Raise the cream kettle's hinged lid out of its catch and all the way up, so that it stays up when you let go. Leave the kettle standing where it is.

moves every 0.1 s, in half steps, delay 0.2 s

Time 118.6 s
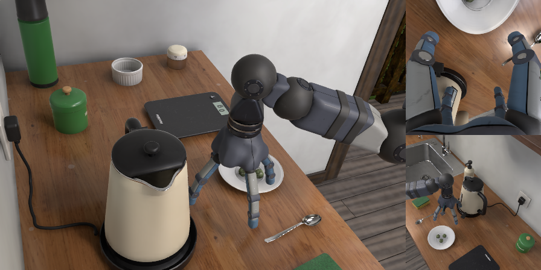C539 R527645390500600500539500408150t500414647i586500647m500586647r414500647e591601384

hold
R502488500501500506500
R504470500502500516500
R508454501502500524500
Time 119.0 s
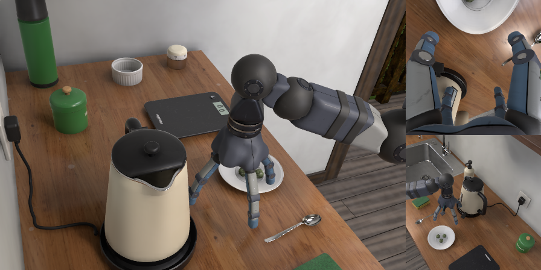C539 R527644390498600500539501408150t500414647i586500647m500586647r414500647e592601383

R508444503503500528500
R508438503503500530500
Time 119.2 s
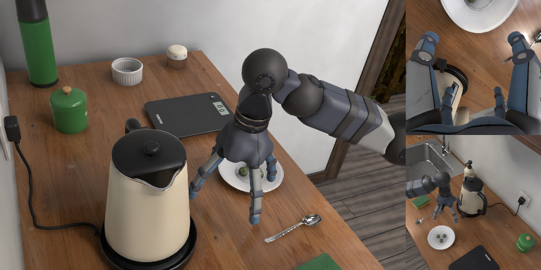C539 R528639390489599501539505408150t500414647i586500647m500586647r414500647e596602383

R506434501503500530500
R504430500503500530500
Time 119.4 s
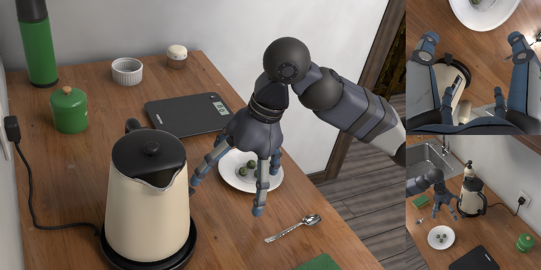C539 R529632391478597502538511408150t500414647i586500647m500586647r414500647e601603383

R498428500503500530500
R494438499502500526500
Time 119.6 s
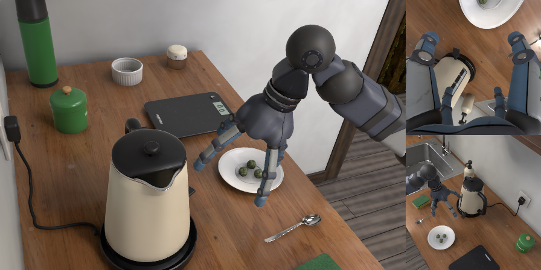C539 R529626391470595503536515408150t500414647i586500647m500586647r414500647e602604383

R492452497502500520500
R494470497501500514500
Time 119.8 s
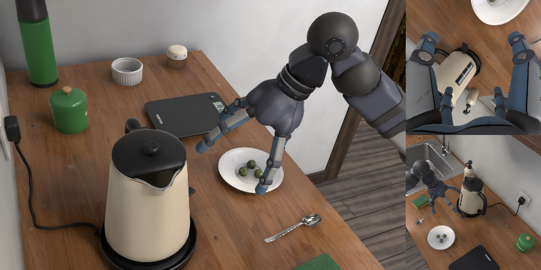C539 R528617391457590504534520408150t500414647i586500647m500586647r414500647e605604382

hold
hold
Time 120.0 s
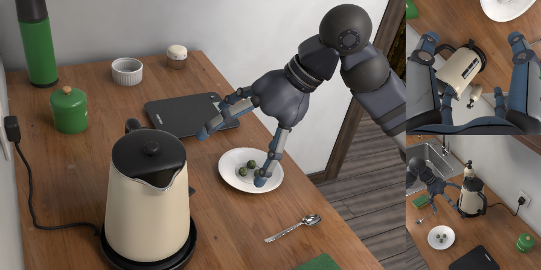C539 R527613390452588505533523408150t500414647i586500647m500586647r414500647e605604382

hold
R500500500i503500499r497500499
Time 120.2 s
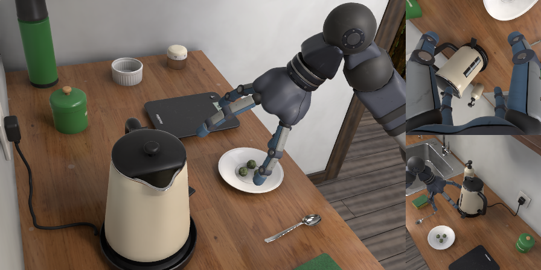C539 R527613390452587505533523408150t500414647i586500647m500586647r414500647e605604382

Ri511500495r489500495
Ri517500491r480500489
Ri519500489r481500489
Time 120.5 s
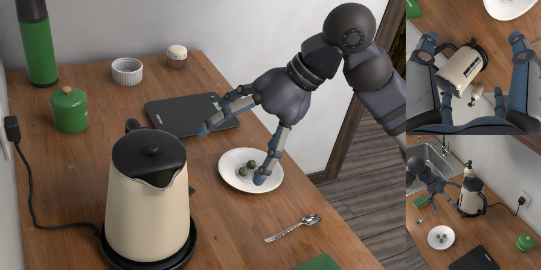C539 R527613390452587505533523408150t500414647i589500645m500586647r411500645e605604382

Ri516500489r484500489
Ri512500491r489500491
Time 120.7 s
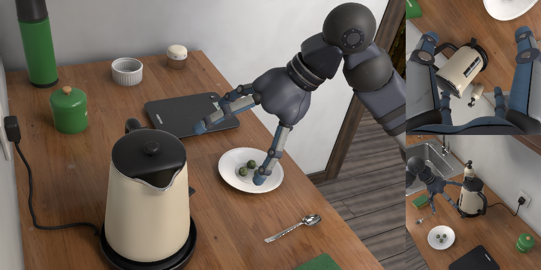C539 R527613390452587505533523408150t500414647i601500639m500586647r397500638e605604382

Ri508500493r493500494
Ri505500496
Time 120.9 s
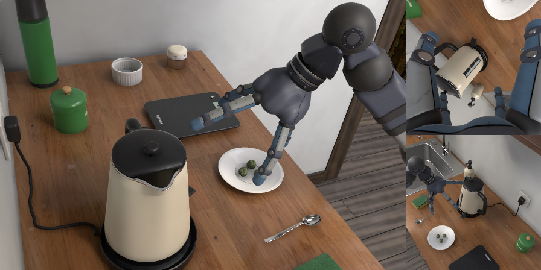C539 R527613390452587505533523408150t500414647i610500633m500586647r390500632e605604382

hold
B495501500
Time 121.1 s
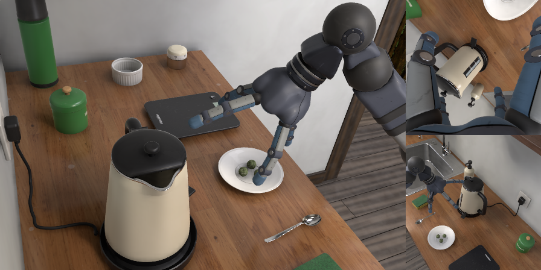C539 R527613390452587505533523408150t500414647i614500630m500586647r386500630e605604382

B482504500
B467508500
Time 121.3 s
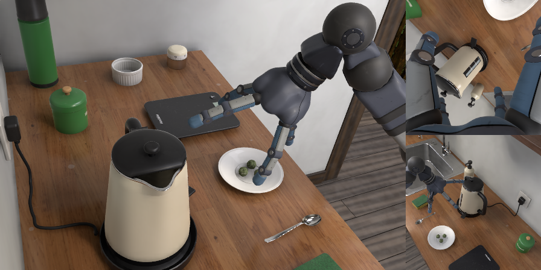C539 R527612390452587505533523408150t500414647i615500629m500586647r386500629e606604382

B458511500
B460510500
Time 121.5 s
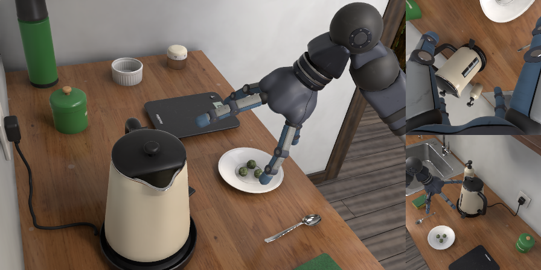C539 R532613391452587505533523408150t500414647i615500629m500586647r386500629e608604383

B470507500
B486503500
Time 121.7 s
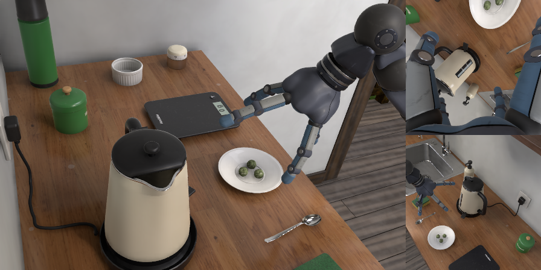C539 R544613393452588505533523408150t500414647i615500629m500586647r386500629e622604385

hold
hold
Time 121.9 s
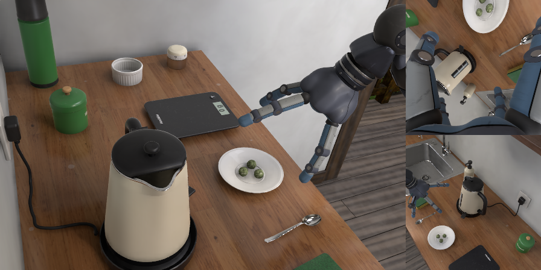C539 R548613394452588505533523408150t500414647i615500629m500586647r386500629e626604386

hold
hold
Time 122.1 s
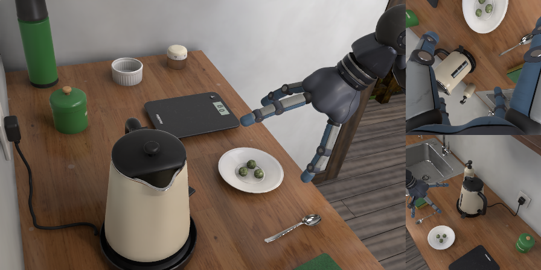C539 R548613394452587505533523408150t500414647i615500629m500586647r386500629e626604386

hold
R479496494494510501500t500502500m500499500
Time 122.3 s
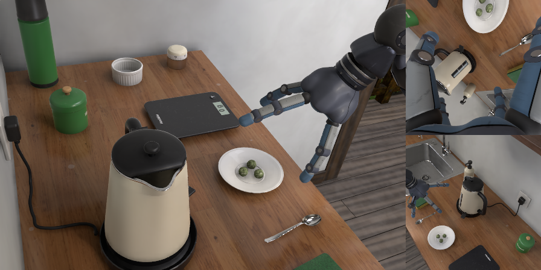C539 R547613393452587505533523408150t500414647i615500629m500586647r386500629e625604385

R456490486486520503500t500505500m500495500
R444486481482526504500t500508500m500492500
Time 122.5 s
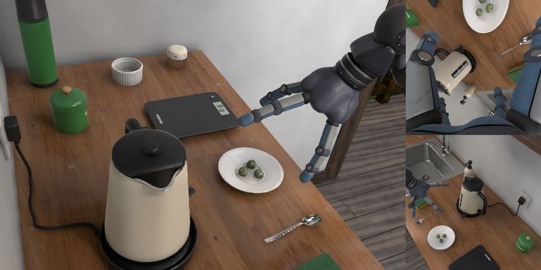C539 R546612393452587505530521407150t500415647i615500629m500585647r386500629e624604386

R444484479480528502500t500510500m500491500
R442480477478530502500t500510500m500490500
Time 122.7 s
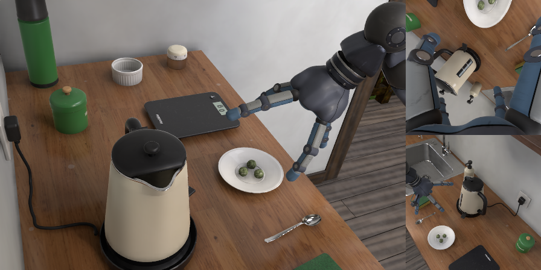C539 R540611391451587504520515403145t500420647i615500629m500580647r386500629e618603386

R442480477478532502500t500508500m500490500
R442478477480530500500t500506500m500489500
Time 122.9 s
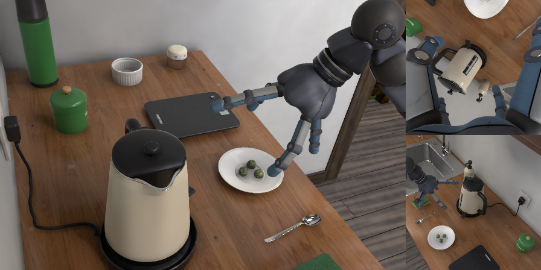C539 R533609389451587502509508401132t500427647i615500629m500574647r386500629e612601385

R442476479480530500500t500505500m500489500
R444478479480530498500t500505500m500489500
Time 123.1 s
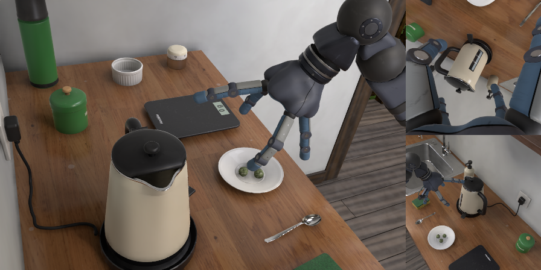C539 R527606386451587501497500400121t500431647i615500629m500568647r386500629e605599385

R446478477480530496500t500506500m500489500
R446476477480532496500t500508500m500489500
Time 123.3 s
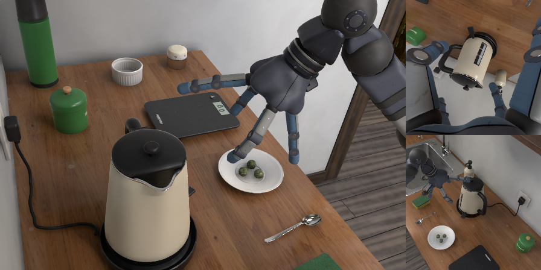C539 R521604384452588500485492401111t500434647i615500629m500561647r386500629e599596384

R446478477481532494500t500508500m500489500
R446480479483530492500t500508500m500489500
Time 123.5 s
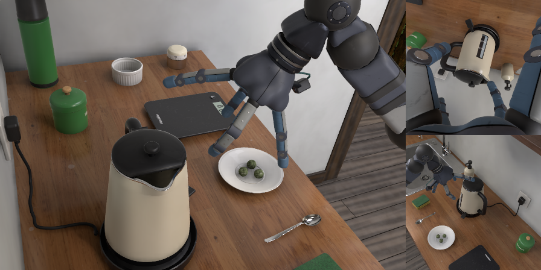C539 R514601381453588499473485405100t500439647i615500629m500554647r386500629e592592383

R448480481483530492500t500508500m500488500
R452482480483532490500t500507500m500488500
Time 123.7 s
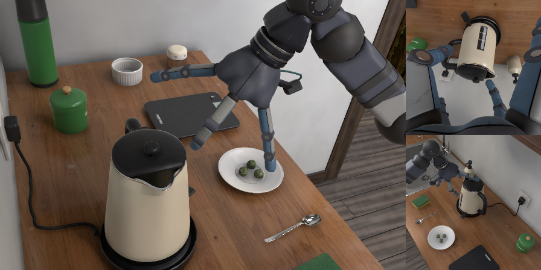C539 R510600379455589499464481408091t500443647i615500629m500550647r386500629e589590382

R452484478485532487500t500508500m500488500
R454486480487530485500t500509500m500488500
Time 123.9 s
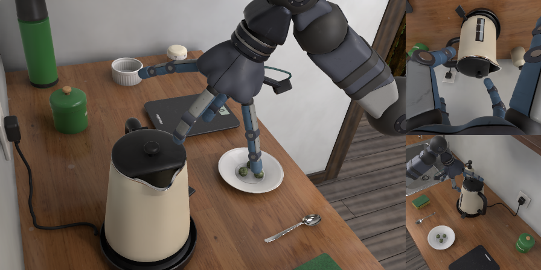C539 R503597377460591498450476417076t500449647i615500629m500541647r386500629e580583381

R458486484489530485500t500510500m500494500
R464488483490532483500t500511499m500495499
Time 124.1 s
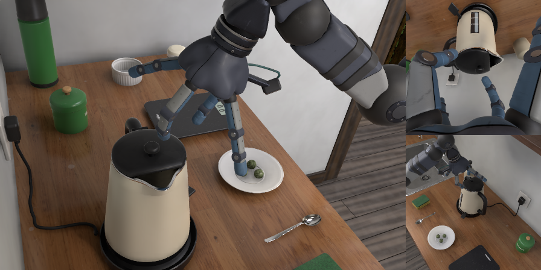C539 R498596374465594498439475424064t500454647i615500629m500534647r386500629e574577380

R468492483490530483500t500511499
R477494488493524485500t500505500
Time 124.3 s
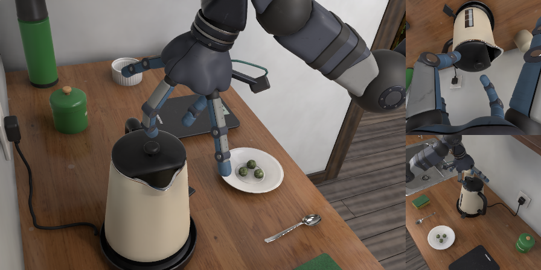C539 R494595373471596498429477434054t500461647i615500629m500531647r386500629e569570379

R485496491497520488500t500507498i498500502m500487496r501500502
Rt500501500i499500500m500499500r499500500
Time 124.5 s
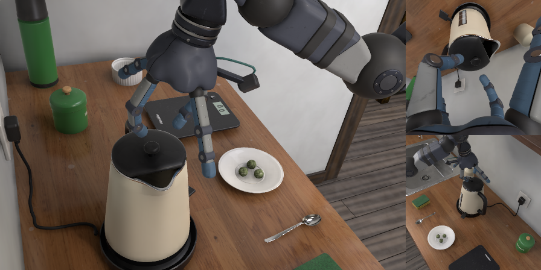C539 R492594371477597498421480442047t500466646i615500629m500529646r386500629e565564378

R498500498500502498500t500503501i500500499m500502501
Rt500505499i499500500m500496498r501500501
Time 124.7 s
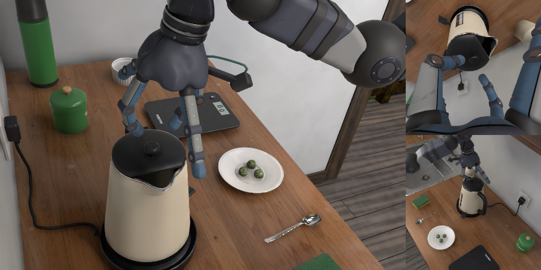C539 R491594370479598498418482446038t500469645i614500630m500523645r386500629e564562377

Rt500514495i497500502m500482492r504500503
R500502500t500501500i501500500m500502501r499500499
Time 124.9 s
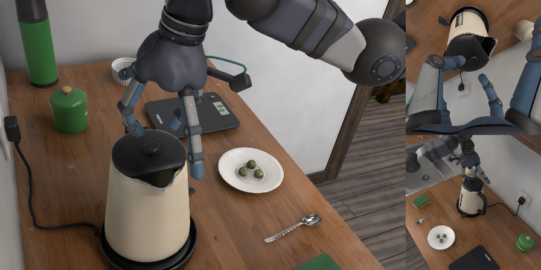C539 R491594370480598498418482445041t500469647i613500630m500526646r386500630e564562377

R500512500t500497502i502500499r497500497
R502524498t500495503m500509505
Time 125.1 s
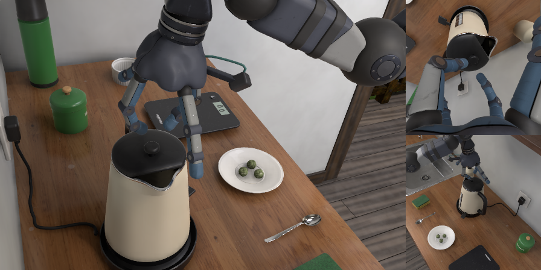C539 R491594370480598498418482445023t500478643i612500631m500516642r389500633e564561377

R502532496m500501501r497500497
R500534496500498500500t500504498i498500502m500492497r498500499
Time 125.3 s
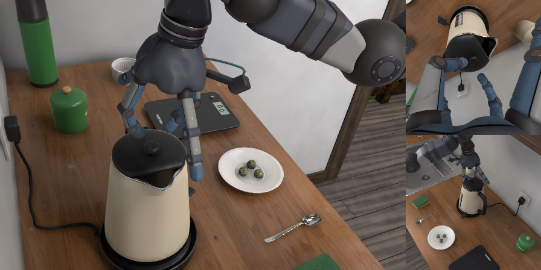C539 R491597370480598498418482445037t500473646i614500629m500525646r388500632e564563377

R498530498t500503500i501500500m500499500r497500497
R496524498t500502500i499500500m500498500
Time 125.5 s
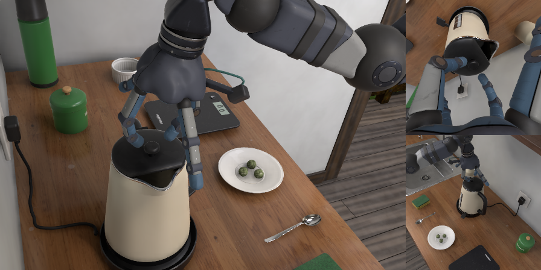C539 R491600370480598498418482445034t500473646i614500629m500523646r388500632e565564377

R498518500t500505498i498500502m500493497r502500501
R500514500t500501501i501500499m500499501r499500499
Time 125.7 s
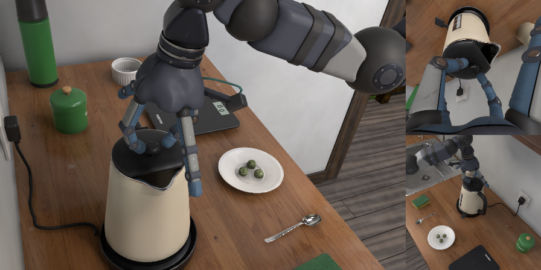C539 R490603370480598498419482445031t500475646i614500630m500522646r387500630e566565377

Rt500501501m500503501
Rt500502500i502500498m500496499r499500500
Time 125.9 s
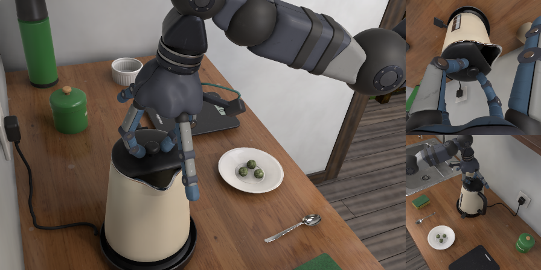C539 R490604370480598498419482445025t500478645i612500632m500519645r388500631e566565377

Rt500508496i498500502m500485493r505500504
R500506500t500512494i494500505m500479489r506500505
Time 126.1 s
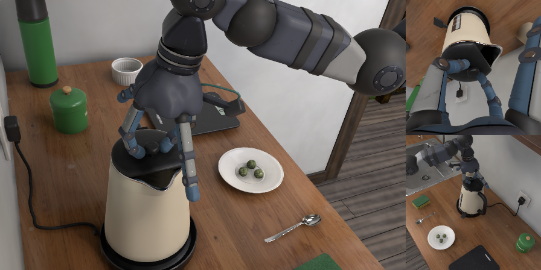C539 R490604370480598498419482445025t500479645i613500631m500521646r386500630e566565377

Ri493500506m500483491r506500505
Rt500508497i493500505m500484492r506500505
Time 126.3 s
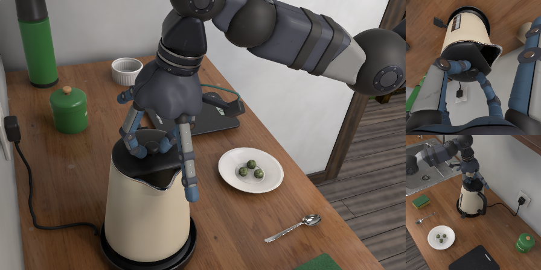C539 R490605370480598498419482445017t500483643i610500633m500516644r390500633e566565377

Ri494500504r507500505
Ri497500502r507500505
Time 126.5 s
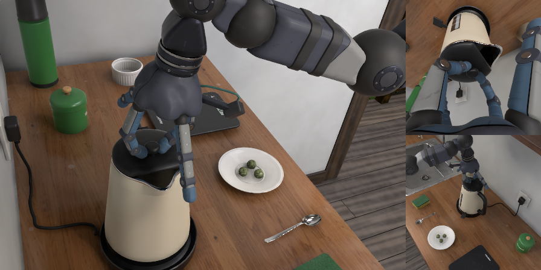C539 R490605370480598498419482445017t500484643i604500638m500516644r393500635e566565377

Rr507500504
Rm500483491r506500504
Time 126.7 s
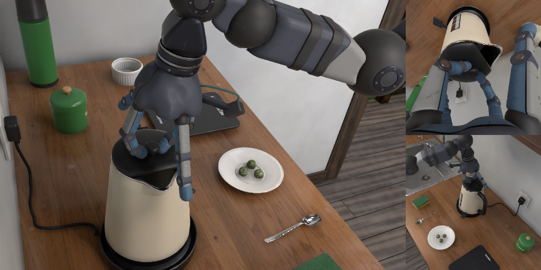C539 R490605370480598498419482445017t500484643i599500641m500516644r397500639e566565377

R502500502
R502496502500502500500i502500498r505500502
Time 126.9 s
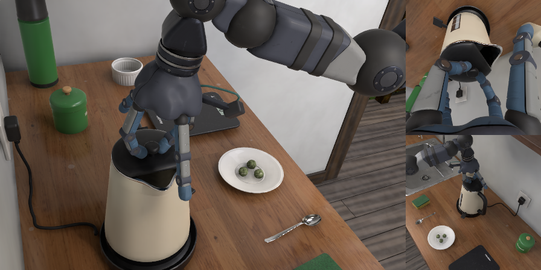C539 R490605370480598498419482445017t500484644i598500642m500516644r401500641e566565377

R501488506498504500500r502500501
R497476508498506500500t500509495m500483491r502500501
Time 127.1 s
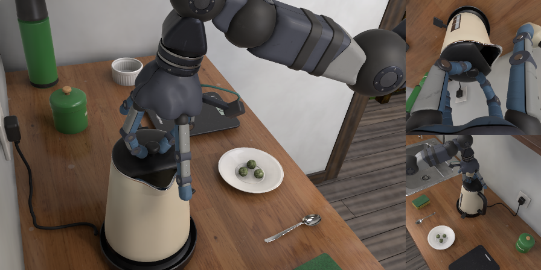C539 R490605370480598498419482445017t500484644i598500642m500516644r403500642e566565377

R493466515500508500500t500510495r503500501
R492462521500510500500
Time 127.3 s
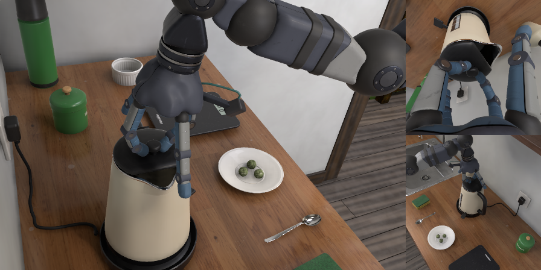C539 R490602370479598498417481447017t500483644i596500643m500516644r405500643e565564377

R489460529500510500500
R486460538500510500500r503500501
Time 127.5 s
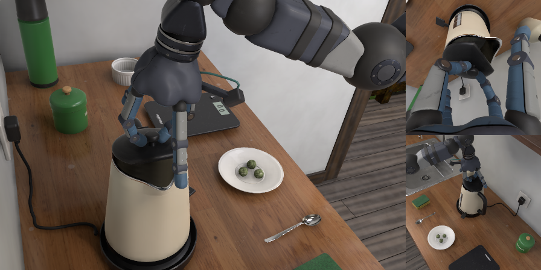C539 R489598372479598498415481450017t500483644i596500643m501516644r408500644e564562378

R484466542500510500500
R484474544500510500500t500507496m499486493
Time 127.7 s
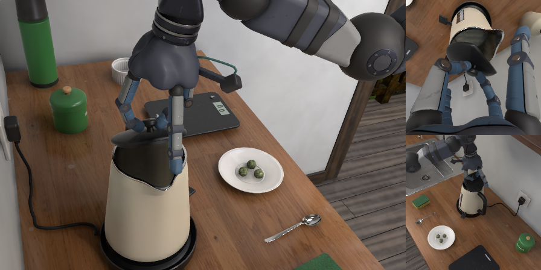C539 R488594376479598499414481453016t500483644i596500643m501515644r409500644e562559380

R484482540500508500500t500508496m499485493
R485490536500506500500t500508496m498486493
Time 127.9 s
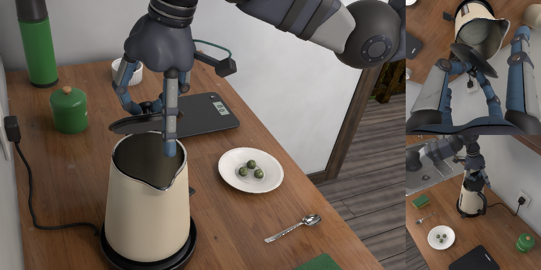C539 R486591381480598500412481457013t500485644i596500643m501514643r410500645e560556383

R489494527500504500500t500509496m499487493
R492498521500504502500t500509496
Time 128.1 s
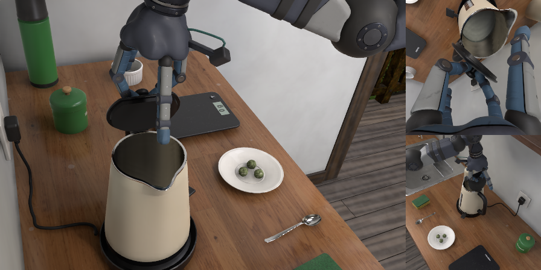C539 R484590385480598500411481459010t500486643i596500643m500511643r411500645e559553385

R495500511m499488494
Rt500506497m499490495
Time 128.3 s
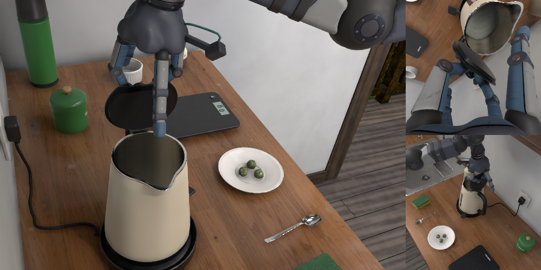C539 R483590388479598500410481460008t500487643i596500643m500511643r411500645e559552386

Rt500504498m499492497
R500500502t500506497m499491495
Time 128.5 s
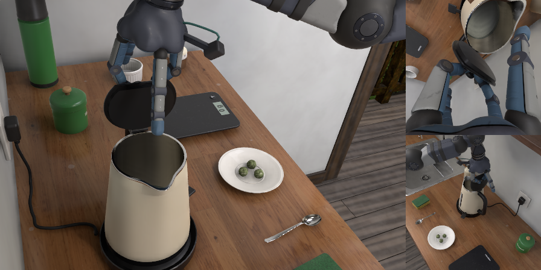C539 R483590388479598500410481460008t500487643i596500643m500510643r411500645e559552386

Rt500508496m499488494
Rt500504498i503500498m499494497
Rt500499500i501500500m500500499
Rm500501500
Rt500499500
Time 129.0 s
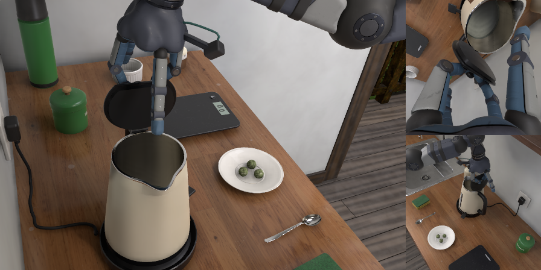C539 R483590388479598500410481460009t500486644i595500644m501511643r411500645e559552386

Rt500499500m500501500
Rt500498500m500502500r498500499
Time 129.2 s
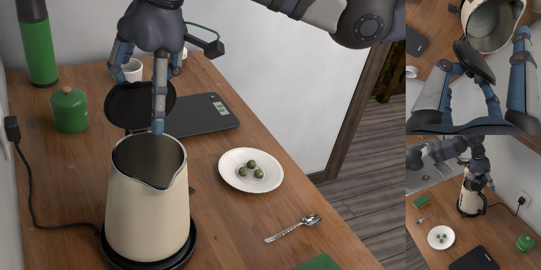C539 R483590388479598500410481460010t500486644i596500643m501512643r411500645e559552386

Rt500493501i504500497m499509501r494500497
Rt500490502i511500493m499513502r487500493
Rt500490502i511500493m499514503r486500492
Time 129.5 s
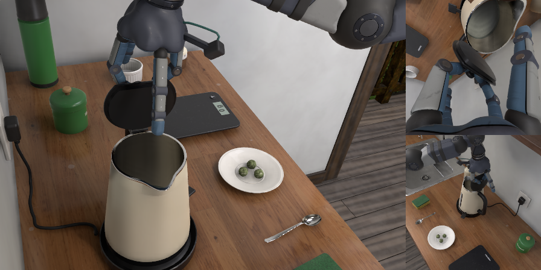C539 R483590388479598500410481460012t500484644i596500643m501512643r410500645e559552386

Rt500496502i511500492m500507503r487500492
R497496510501500506500t500496501i507500494m500505501r489500493
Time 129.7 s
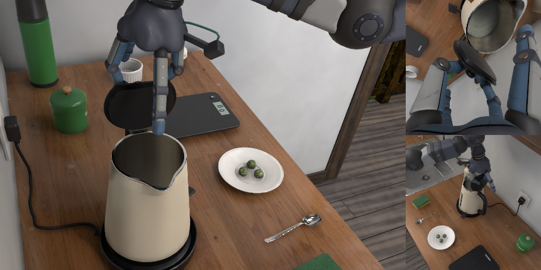C539 R483590388479598500410481460028t500477645i603500639m500521645r402500641e559552386

R493490529502500518500t500494501i504500497m500506501r491500494
R498484540505498528500t500491500i504500497m500509500r494500495
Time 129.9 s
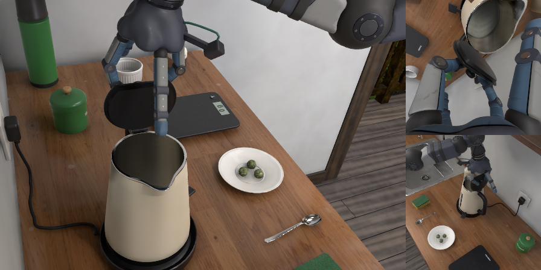C539 R483590388478598500410480460036t500474646i608500635m500526646r394500636e559553387

R510476541507496533500t500489500m500511500r497500497
R533472529507494535500t500489500i504500496m500511500r497500497
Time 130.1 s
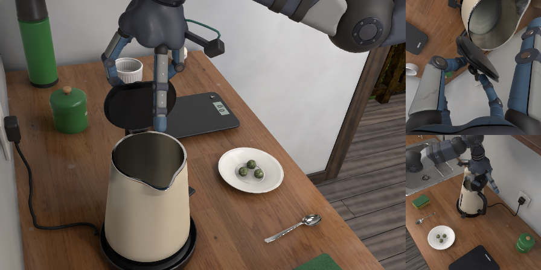C539 R482588392470595501412473460043t500470647i609500634m500529647r388500631e562559389

R559472512509492535500t500491500i504500497m500510500
R584476494511488531500r497500497
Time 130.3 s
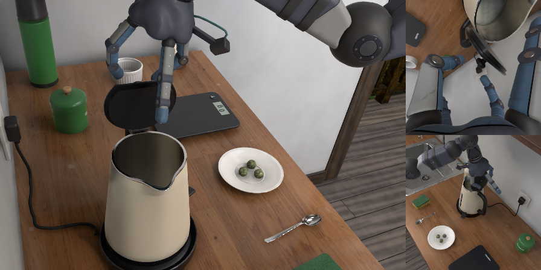C539 R482586396461592503416466458053t500465647i611500633m500534647r388500632e564563390

R597482483511486529500r496500496
R593486481508488525500r497500498
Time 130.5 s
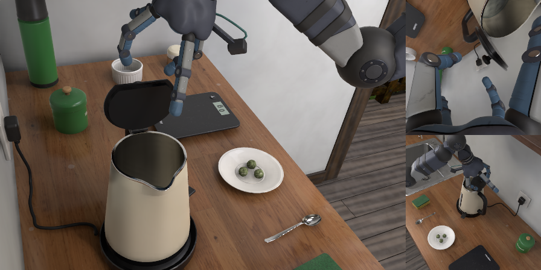C539 R491582397446584505424454453068t500458647i613500630m500542647r388500632e575577390

R575488489508492521500
R548490495506494516500r497500497
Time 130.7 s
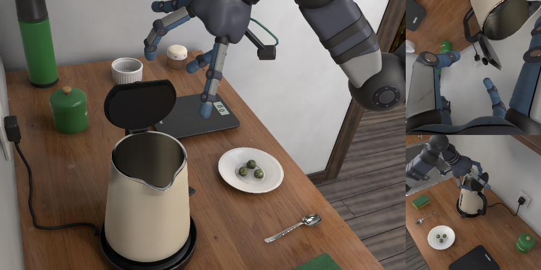C539 R501580395437577505432448447071t500456647i614500629m500544647r388500632e583585389

R520496498503498506500
Rr499500499
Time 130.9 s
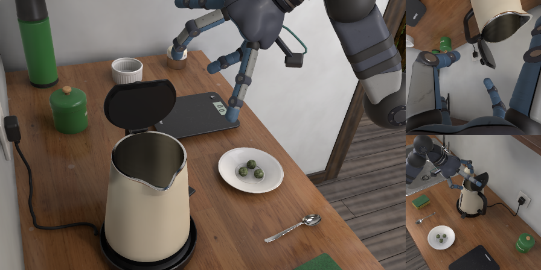C539 R508578394431572505438445444072t500456647i614500629m500544647r387500630e589589388

hold
hold
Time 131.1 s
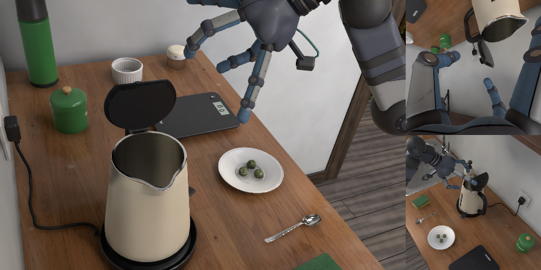C539 R509578394430571506439444444072t500456647i614500629m500544647r385500629e589590388

hold
hold
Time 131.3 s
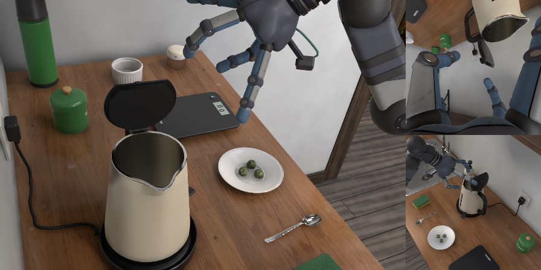C539 R509578394430571506439445444072t500456647i614500629m500544647r385500629e589590388

hold
hold
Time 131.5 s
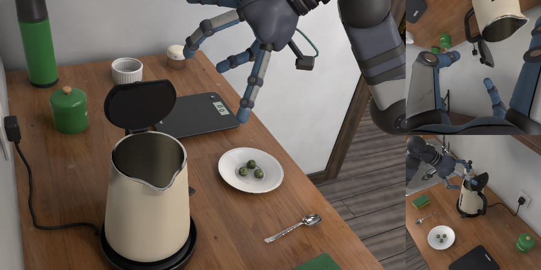C539 R509578394430571506439445444072t500456647i614500629m500544647r385500629e589589388

hold
hold
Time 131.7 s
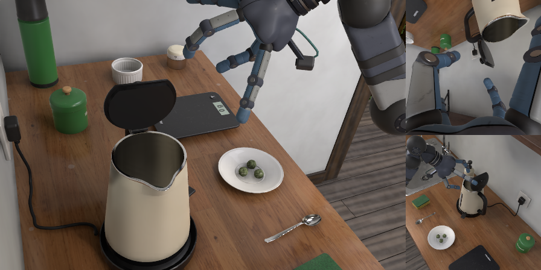C539 R509578394430571506439445444072t500456647i614500629m500544647r385500629e589589388

hold
hold
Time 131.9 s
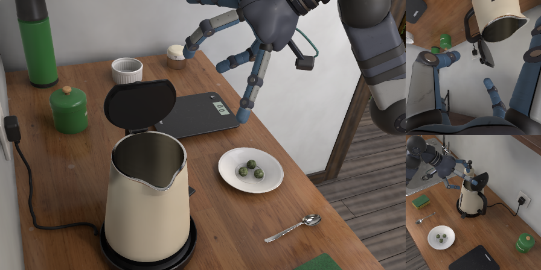C539 R509578394430571506439445444072t500456647i614500629m500544647r385500629e589589388

done
